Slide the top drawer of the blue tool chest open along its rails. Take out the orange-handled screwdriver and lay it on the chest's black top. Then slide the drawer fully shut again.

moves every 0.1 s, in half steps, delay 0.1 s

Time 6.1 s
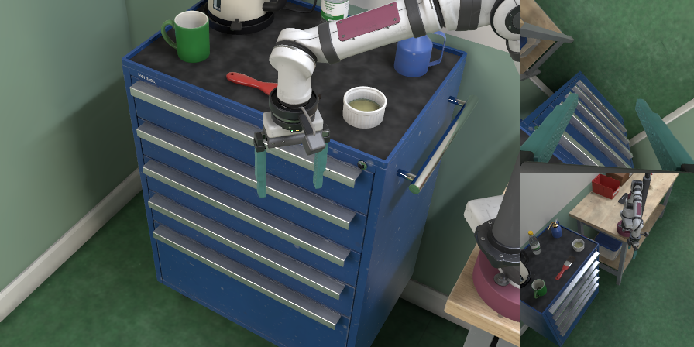C543 R512691444500600500403500478080

hold
R500502504503498499500
R500504511506496496500
R501510524510492491500
R503516537518486488500
R503520546523482485500
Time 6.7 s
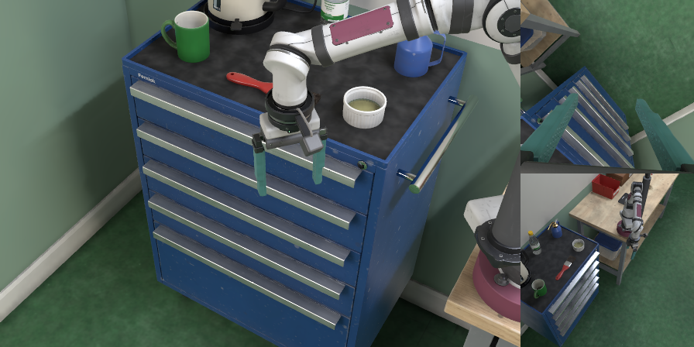C543 R512693448504600506404506473080

R501522552525480484500
R500522556526478482500
R502522556527478480500
R502520555529478481500
R501520554528478483500
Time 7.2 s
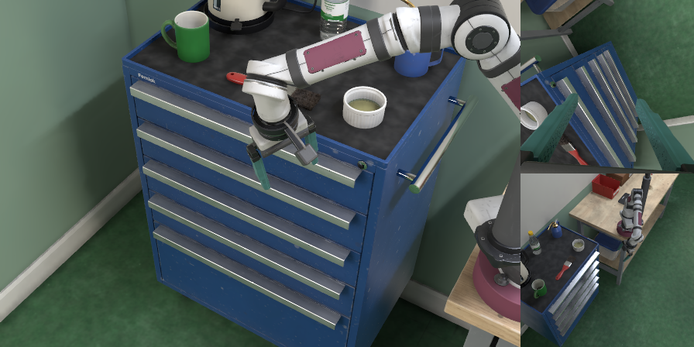C543 R513699462517594530414529459080

R501522552528478483500
R502522550529478481500
R500522549529478481500
R501522548526478482500
R502524546526478482500
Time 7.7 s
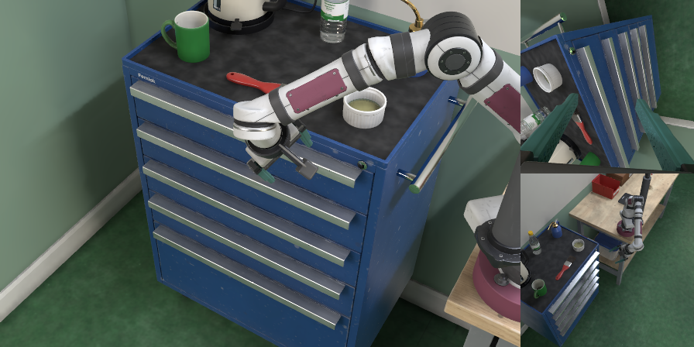C543 R513705476523579557430554454080

R500526545529478481500
R499526542529478481500
R500528539526478482500
R501530537526478482500
R500530534526478482500
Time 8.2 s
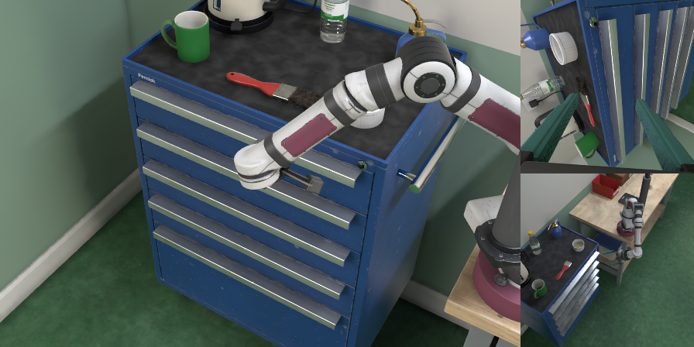C543 R513713489521555581453578459080

R500532532526478482500
R501536530526478482500
R501538526526478482500
R500538522526478482500
R501540520526480482500
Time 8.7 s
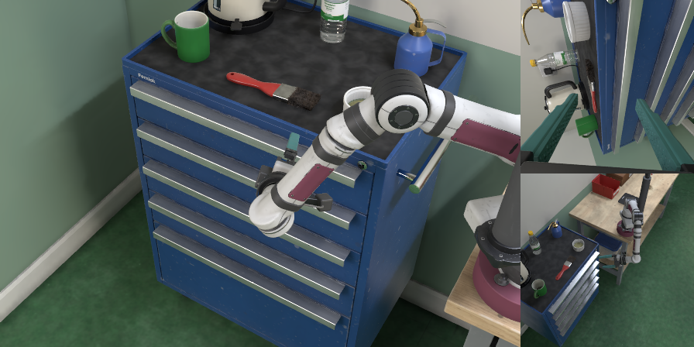C543 R513722496512533594473592471080

R502544518526478482500
R503546520526478482500
R503546525526478482480
R503546546524480483500
R502542572521482485500
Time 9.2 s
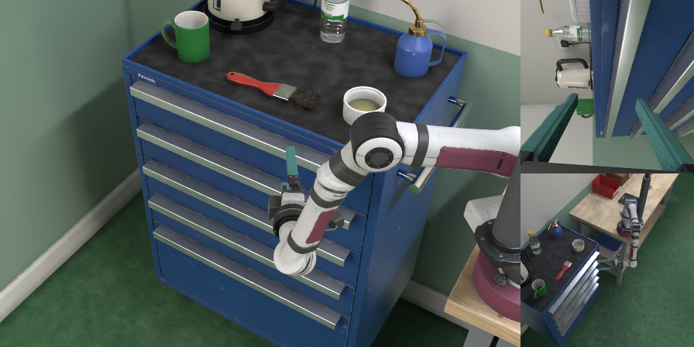C543 R514735505495506600495600494080

R502532582513488490500
R502518578
R503508563501498498500
R500502545
R501500526
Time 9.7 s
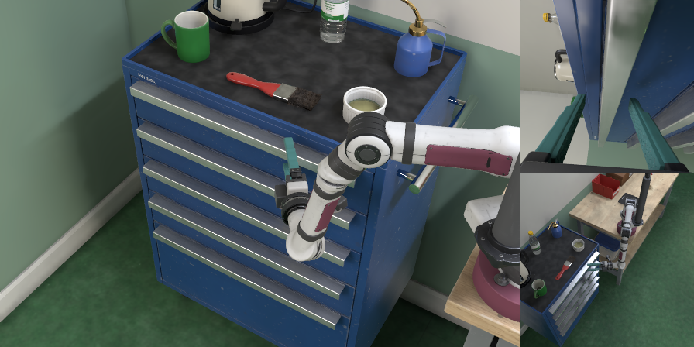C543 R515740523490500599500600500060

R500500511
hold
hold
R500500500500500500480
R500502500
R502504501500500500460
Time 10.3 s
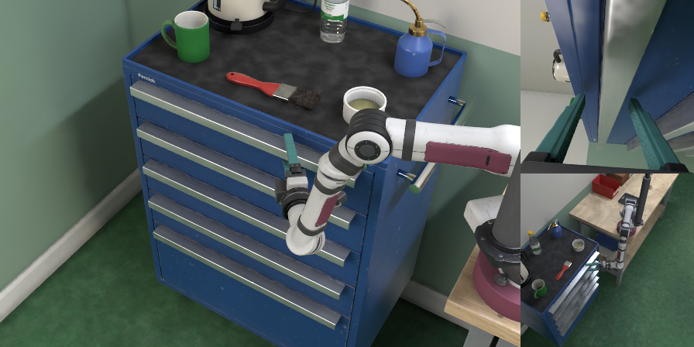C543 R515740524489500599500600500060

R502504501500500500460
R500502500500500500466
hold
R498500499
R495500492
R488500482
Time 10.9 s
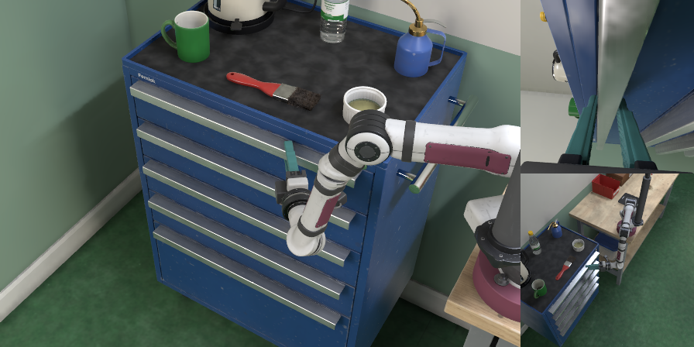C543 R515741524489500599500600500024

R478500463
R464500443
R452500424
R448500420
R452500425
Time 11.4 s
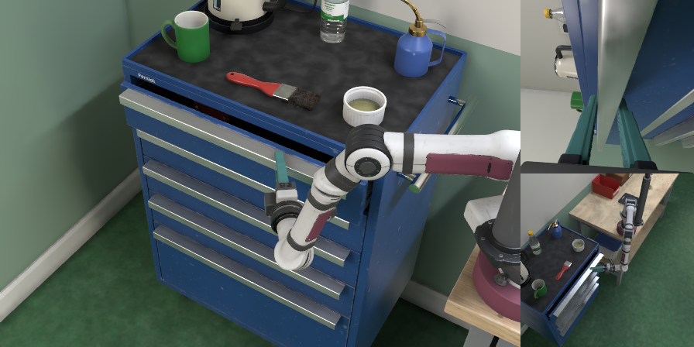C543 R507741512491500600500600500024

R460500437
R472500457
R482500474
R490500487
hold
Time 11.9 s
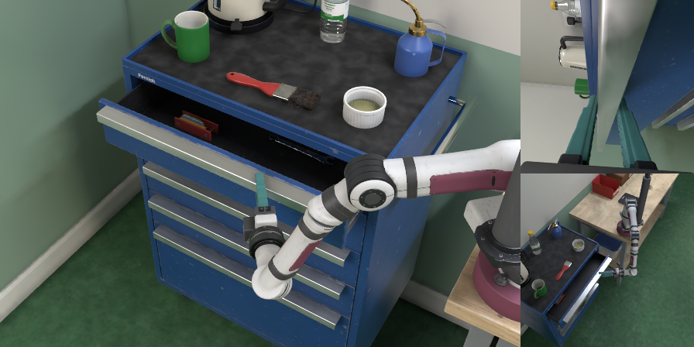C543 R499741499491500600500600500024

hold
hold
R500500500500500500500
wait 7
R500500500500500500530
hold
hold
hold
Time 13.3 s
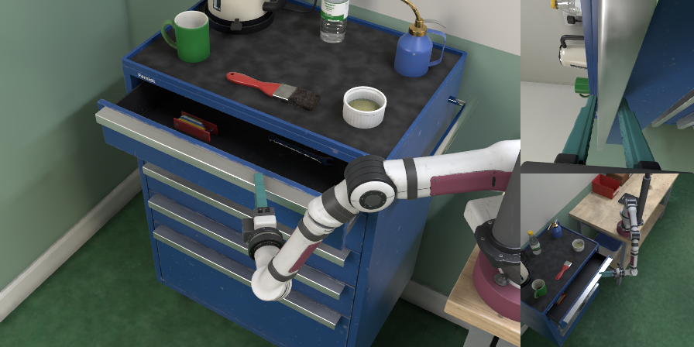C543 R499741499490500600500600500042

hold
hold
R498500499
R488500498500494500500
R474500494500486500500
R453500488500478500500
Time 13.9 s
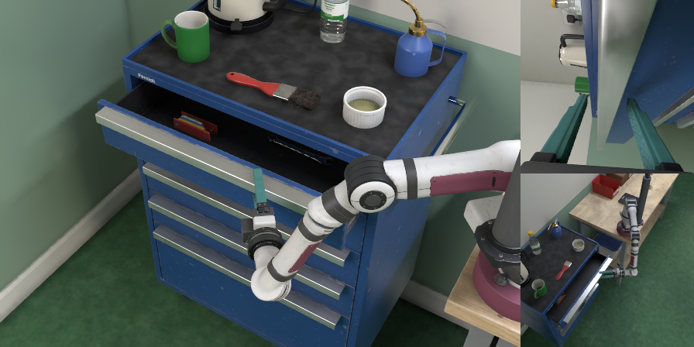C543 R498741499489500599500600500054

R441496486497474503500
R452484486489484511500
R470472488482498519500
R488466491476508523500
R500466494474514524500
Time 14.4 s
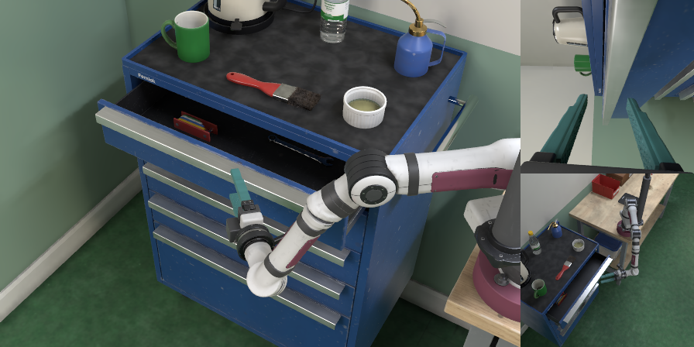C543 R487738496475505597492599493054

R507468498474518522500
R509470499476518523500
R512472502476518523500
R513476505474518522500
R514478508474518522500
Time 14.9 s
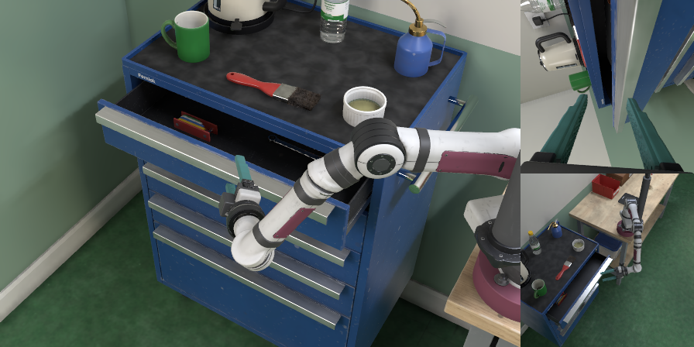C543 R489728495487526596466590471054

R516480508474520522500
R518484514474520522500
R521488517476518523500
R522490519476518523500
R525492523474518522500
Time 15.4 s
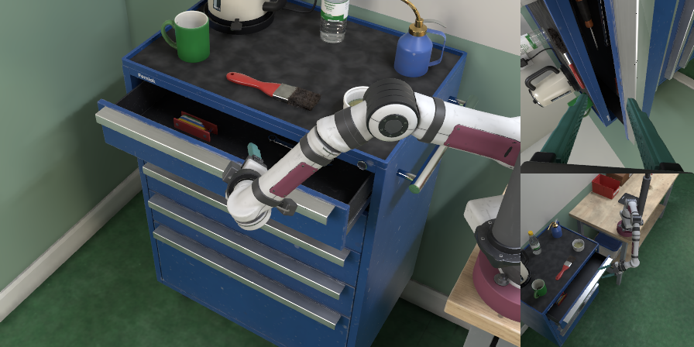C543 R493724498494544589444573460054

R529496526474518522500
R530500529474518522500
R529502531474520522500
R529502531477520521500
R531504531476518523500
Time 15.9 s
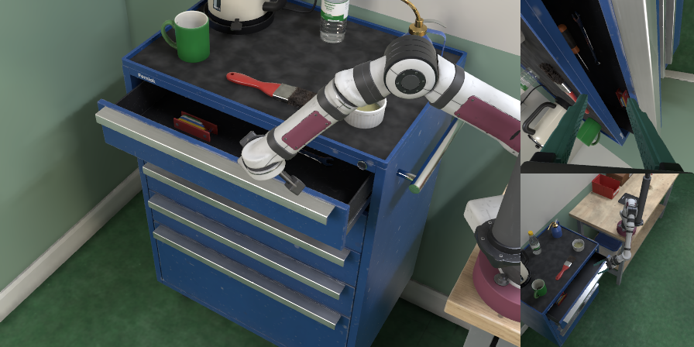C543 R501724506497565576422546457054

R531504531474518522500
R528506528474518522500
R527512525474518522500
R524520522474518522500
R518526520476518523500
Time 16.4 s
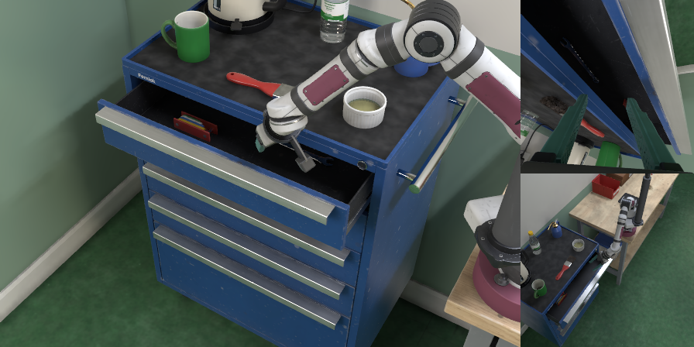C543 R509726514493580559408518464054

R516538515476518523500
R512548509475516520500
R504556501477516521500
R499558497479514520500
R498546495484510513500
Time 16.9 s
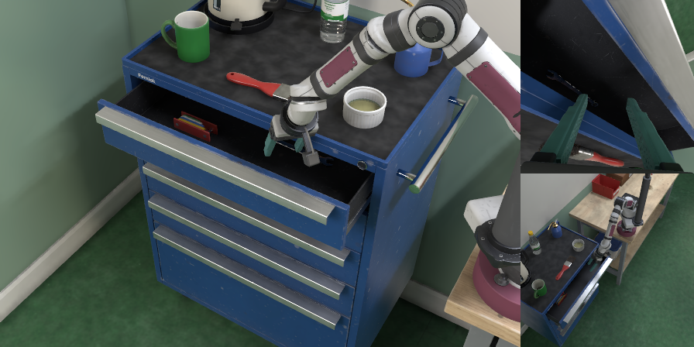C543 R512738516483589542403492479054

R497528497491506507500
hold
R500502500499500502500
hold
hold
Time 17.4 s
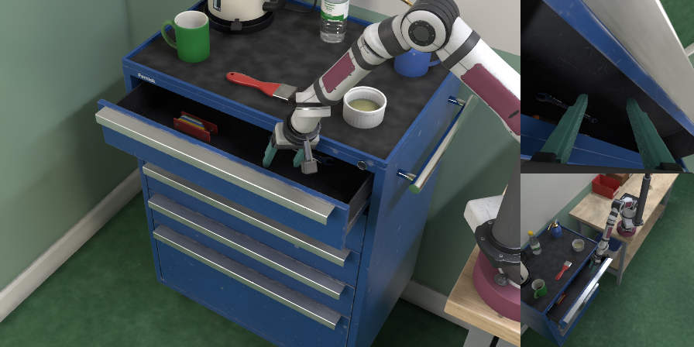C543 R511744516480591537402485483054

R497500492
R490500481
R483500472
R475500460
R465500446
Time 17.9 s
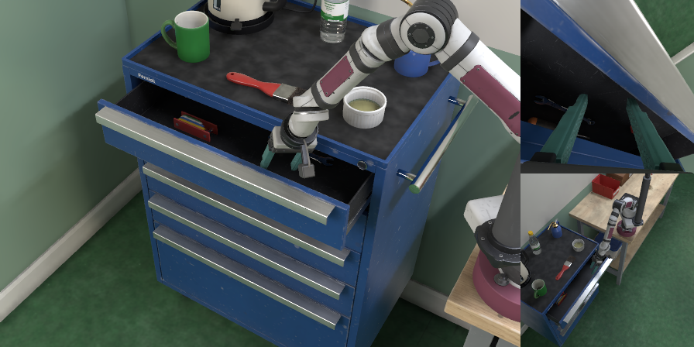C543 R509744512480591538402485483054

R455502427
R447502415
R442502407
R439502403
R441502404
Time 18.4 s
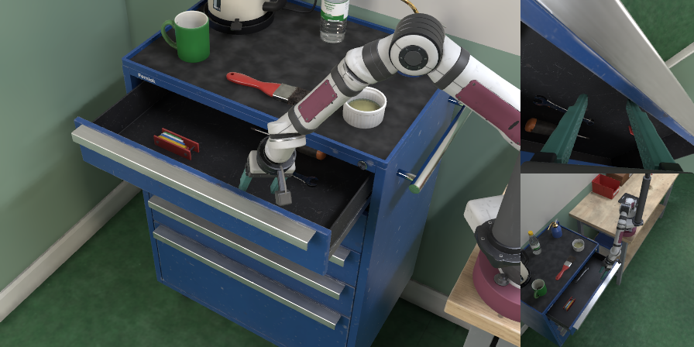C543 R496744491480590538402486484053

R442502407
R444502412
R452502424
R462502438
R471500452
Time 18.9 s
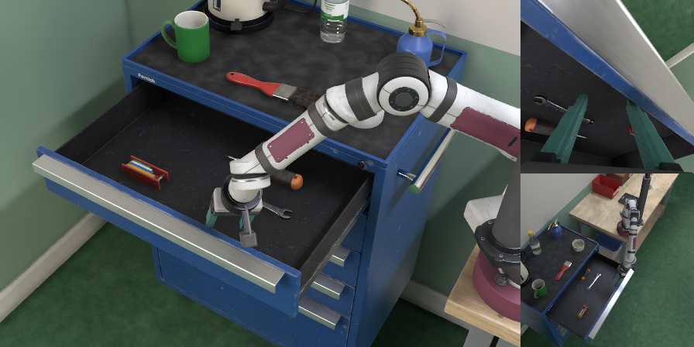C543 R482744468480590538402486484054

R476500463
R481500471
R487500478
hold
R498500495
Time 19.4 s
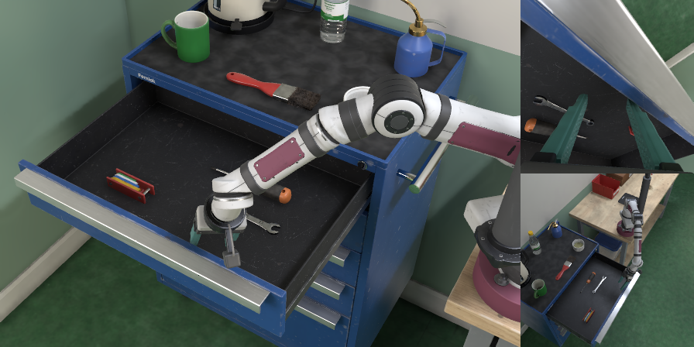C543 R477744460480591538402486484054

hold
R500500500
R501500503
R506496511
R513492522501496498500
R520482538500486496500
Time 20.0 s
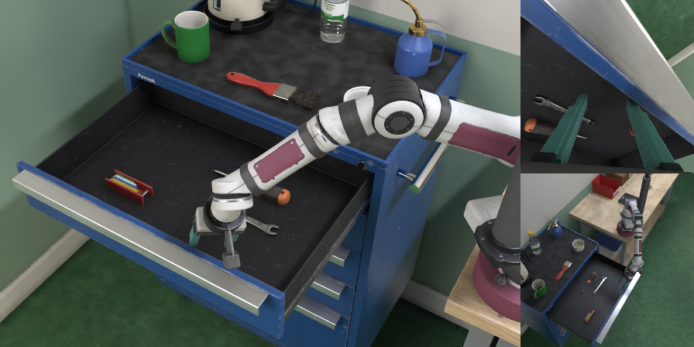C543 R478743461480591537403485483054

R525474546500478494500
R522472543501470492500
R518474537500466489500
R517478534501464487500
R519484535501464487500
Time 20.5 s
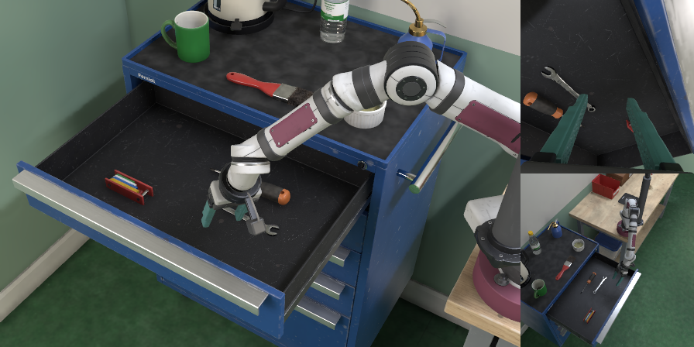C543 R483737471478592532408491462054

R523492541501464487500
R525500551502464490500
R534518562502466490500
R542532574500466489500
R548540581500464489500
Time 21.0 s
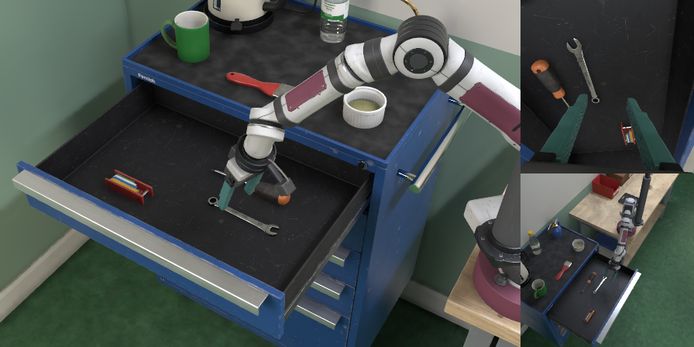C543 R491738486477594524428501431054

R549544583502466490500
R544542579502468490500
R539538571502472490500
R530528550503478493500
R518516531501486496500
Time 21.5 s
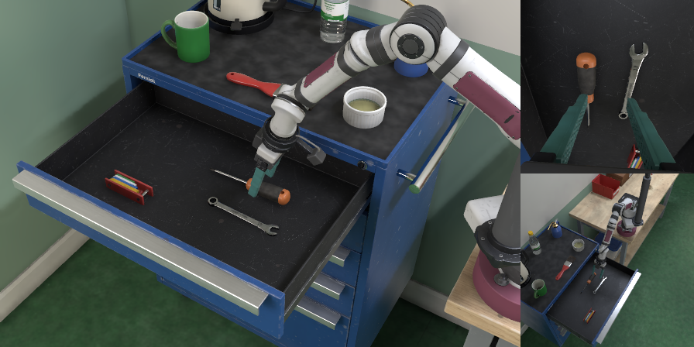C543 R503749507480596518451506413054

R509508514
hold
hold
R500498500
R499500502
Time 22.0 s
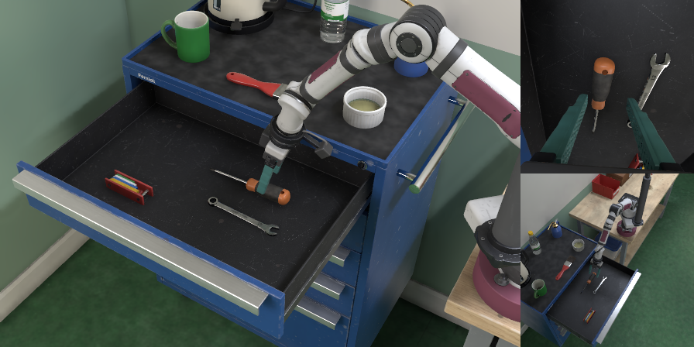C543 R504750509480596517455507411054

R500508504500502500500
R501518509500506500500
R501532513500510500500
R502546518500512500500
R501544513502508501500
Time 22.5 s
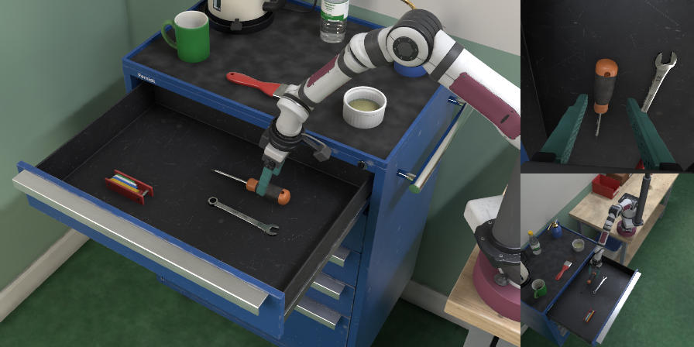C543 R505755512481596518450506414054

R500536506502504501500
R499526502
R502520501
R502512501
hold
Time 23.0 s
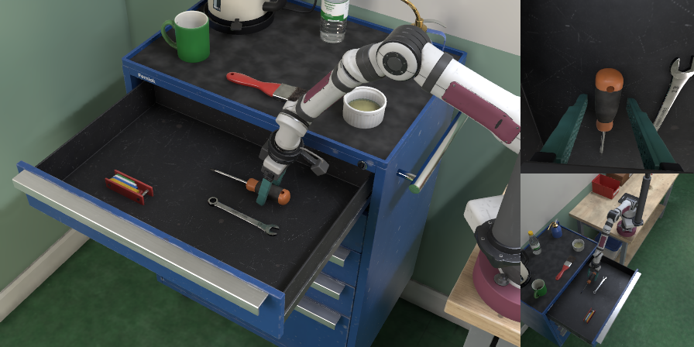C543 R505763513481596519448507415054

hold
R500498500500500500460
R500498500500500500460
R500500500500500500460
R500500500500500500460
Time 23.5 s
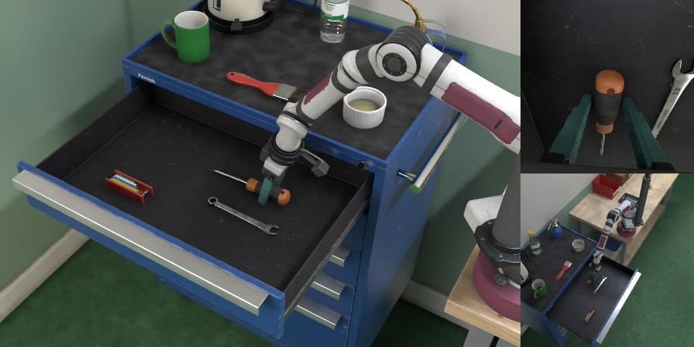C543 R505764513481596519448507415033

R500500500500500500467
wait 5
R497488497
R496472494
R495446492
R494420489
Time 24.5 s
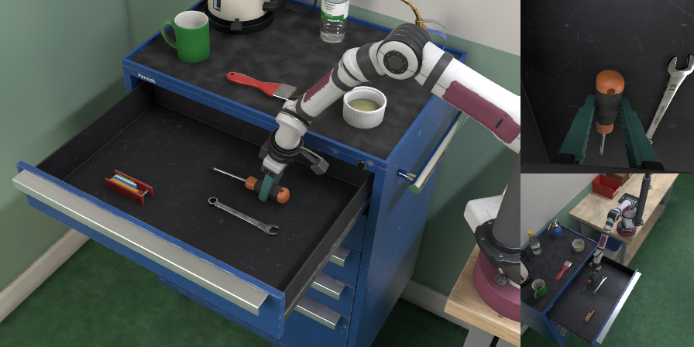C543 R505761512481596519448507415032

R492404488
R492394488
R494390489
R493390491
R495390496
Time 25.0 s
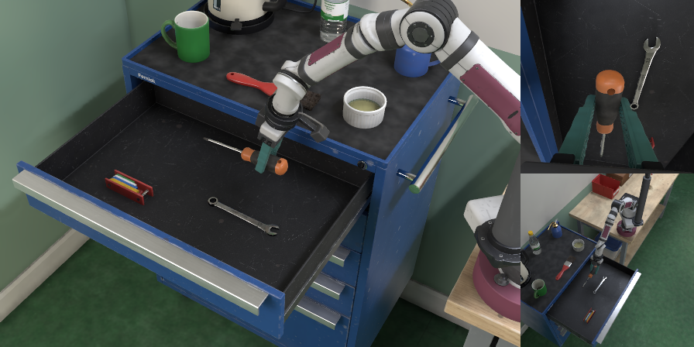C543 R503735509481596520448507415032

R502394505
R521408529498500499500
R538426556497500501500
R550456575
R559482585499500502500
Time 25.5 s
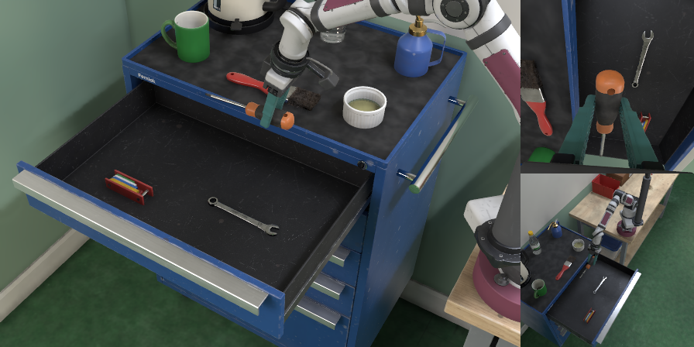C543 R507709515481596518448505415032

R562494590497500501500
R563498591
R563502591500502500500
R563500591499502502500
R562502590499500502500
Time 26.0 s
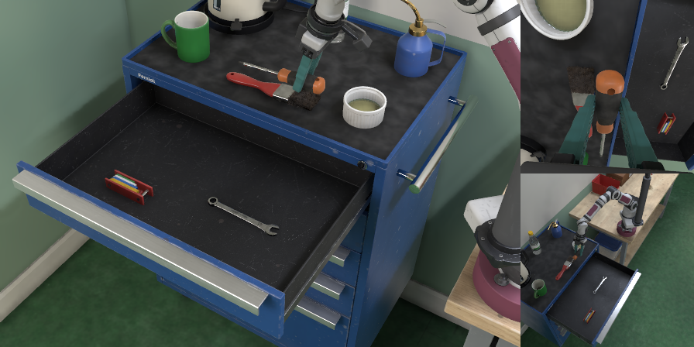C543 R525707541479597515448502415032

R562506590
R558518587500500500500
R553532579
R544548564501502503500
R531558546
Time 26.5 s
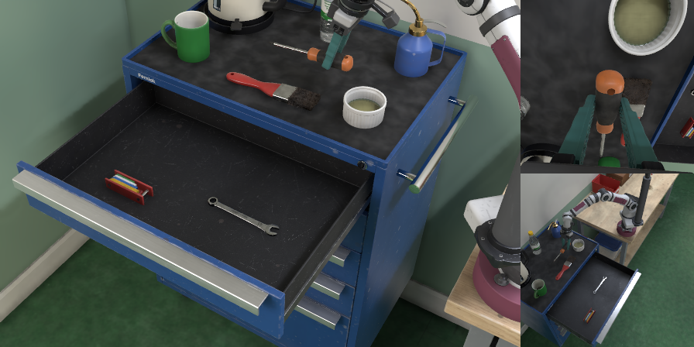C543 R541712563478597513448500415032

R519552529
R509536514501500498500
R502518505
R499506502
hold
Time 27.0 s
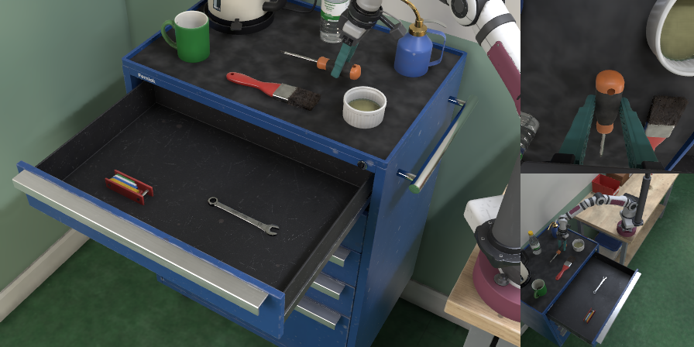C543 R544722568478597514448500415032

hold
R500506500
R500514500
R500522500
R500524500
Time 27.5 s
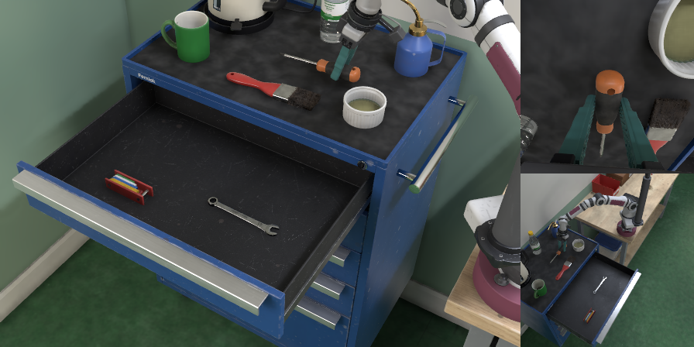C543 R544725568478597514448500415032

R500520500
R500514500500500500520
R500508500
hold
hold
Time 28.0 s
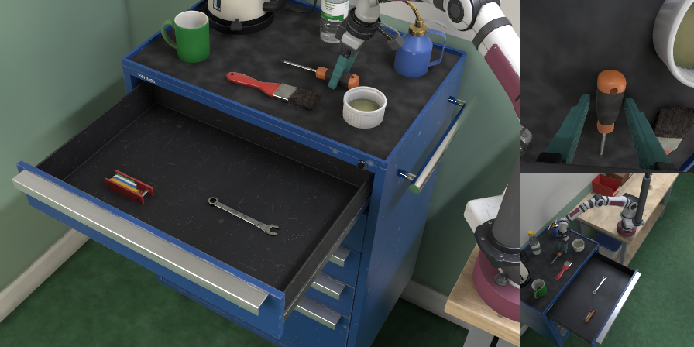C543 R544728568478597514448500415052

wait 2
R501488496
R502472490
R496454473499500502500
R487446450
R471460426497500501500
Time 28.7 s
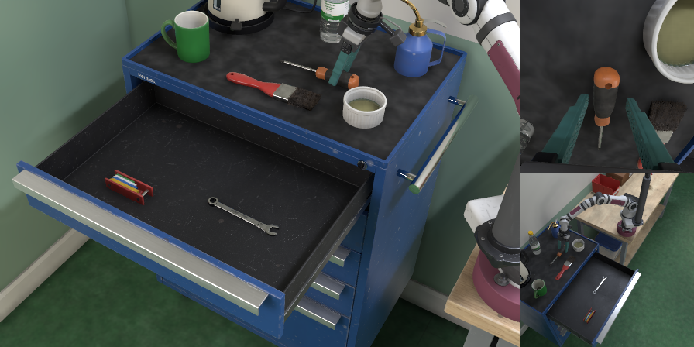C543 R544723566477596514447500415052

R456482410496498500500
R448496403
R444500401494498500500
R444502401
R444504401496498500460
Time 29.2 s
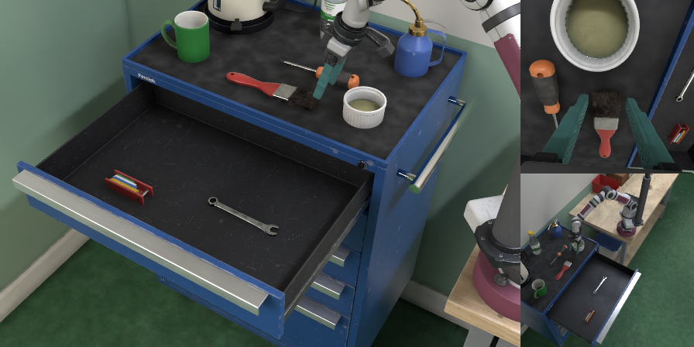C543 R531717540477597511448498414052

R444504401496498500460
R442504400493500502460
R441504402493500502460
R444506401496498500466
R444506401496498500500
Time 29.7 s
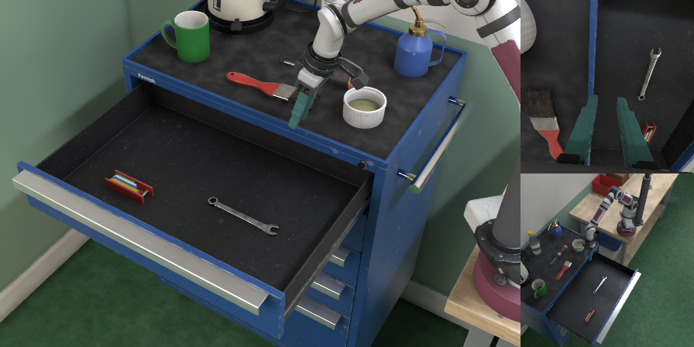C543 R516718514477597508448495414013

R444506401495498502500
R444508401495498502500
R441508402495498502500
R441508402
R444508401493500502500
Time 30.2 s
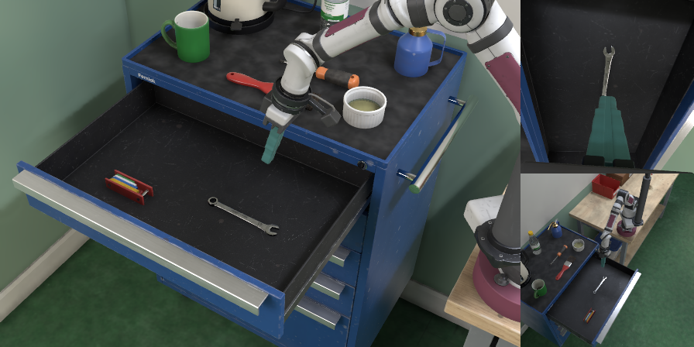C543 R500720488476597505450492414000

R444508401
R442508400495498502500
R442508400495498502500
R443508403495498502500
R442508400495498502500
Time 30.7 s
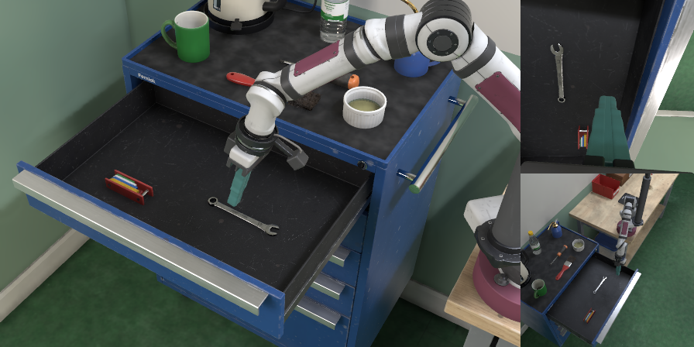C543 R485722461476597502450489414000

R442508400495498502500
R444508401495498502500
R443514403
R449532411495500502500
R459554428495498502500
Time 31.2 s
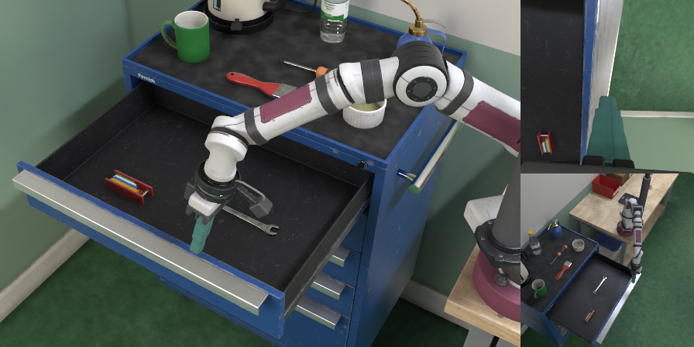C543 R470725436475597499451487414000

R478574463
R497580497
R506564511
R506540511
R502518505
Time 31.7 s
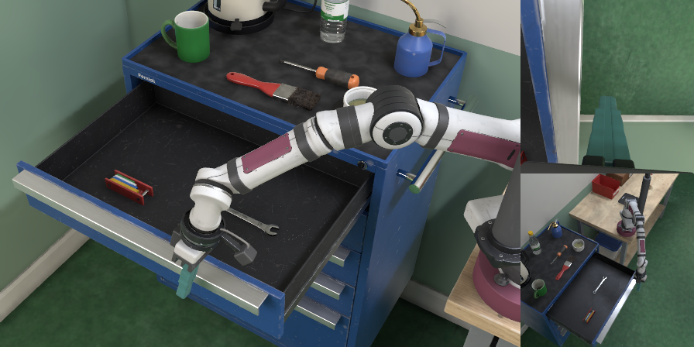C543 R467743430475597497452485414000

hold
hold
hold
R505500508
R512500518
R516500525
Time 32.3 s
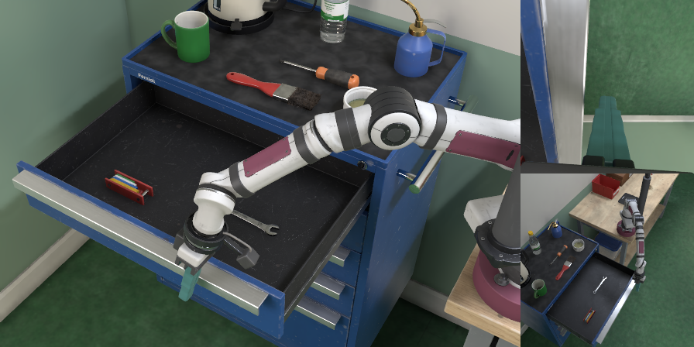C543 R468744432474597497452484414000

R521500534
R529500548
R538500562
R548500576
R553500589
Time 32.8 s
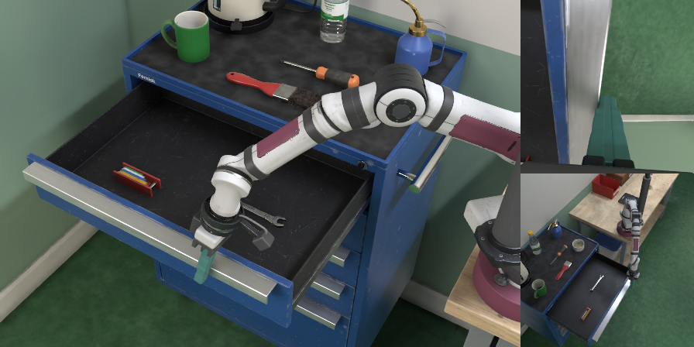C543 R475744442474596497452484414000

R559500596
R559500598
R559500598
R559500598
R559500598
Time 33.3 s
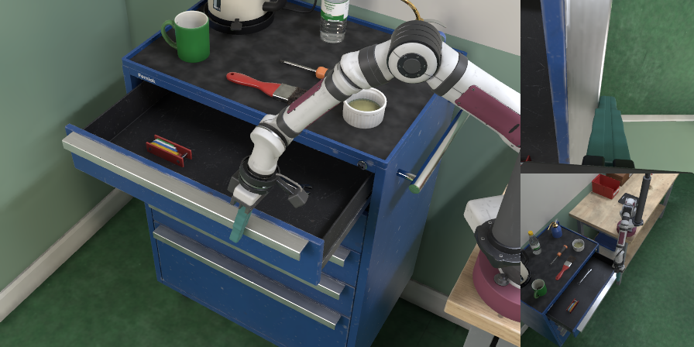C543 R492744469474596496452484414000

R559500598
R559500596
R557500595
R552500587
R546500576
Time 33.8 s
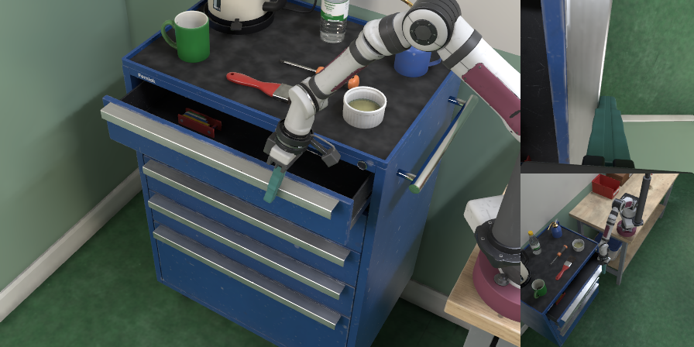C543 R506744492474596496452484414000

R535500559
R526500544
R521500534
R519500529
R515500523
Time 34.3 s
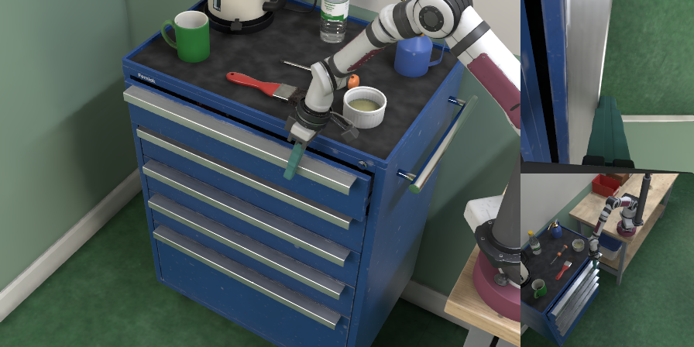C543 R515744507474597496452484414000

R511500517
R505500508
hold
hold
R495498492
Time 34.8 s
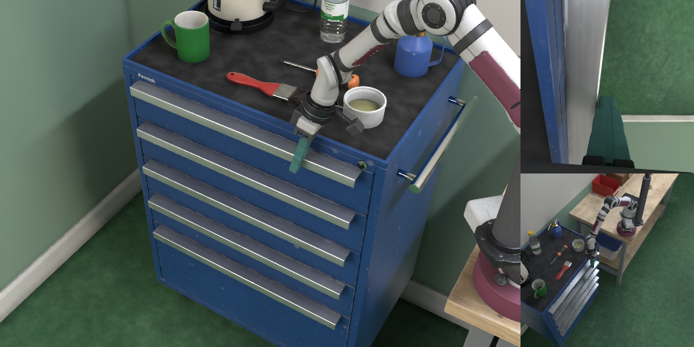C543 R518744511474597497452484414000

R488492482500500500540
R476482469498500499540
R463472458498500499540
R449456459500500500540
R438446465500500500540
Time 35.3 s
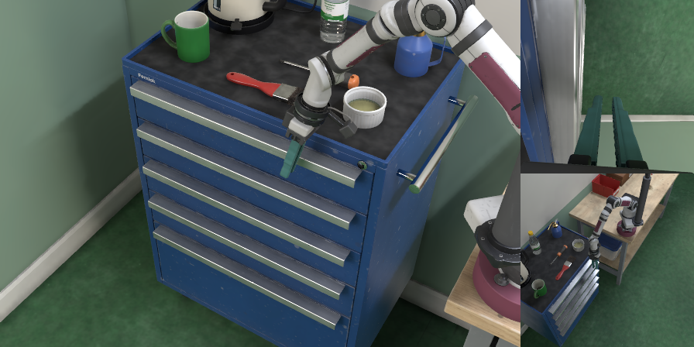C543 R511739504475597496452484414028

R440446472499500502540
R449454478499500502531
R463466486
R478480491
R491492496
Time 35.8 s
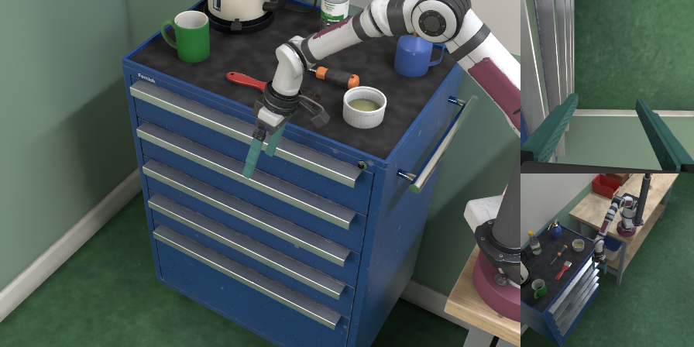C543 R499728498475597497452484414080

R496498499
hold
hold
hold
hold
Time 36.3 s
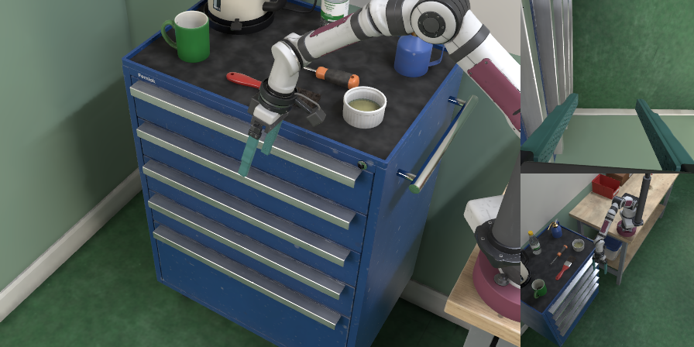C543 R497726497474597497452484414080

hold
hold
hold
hold
hold
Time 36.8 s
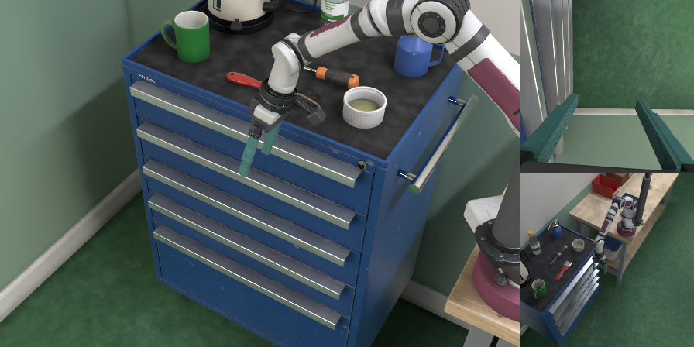C543 R497727497474597497452484414080

done
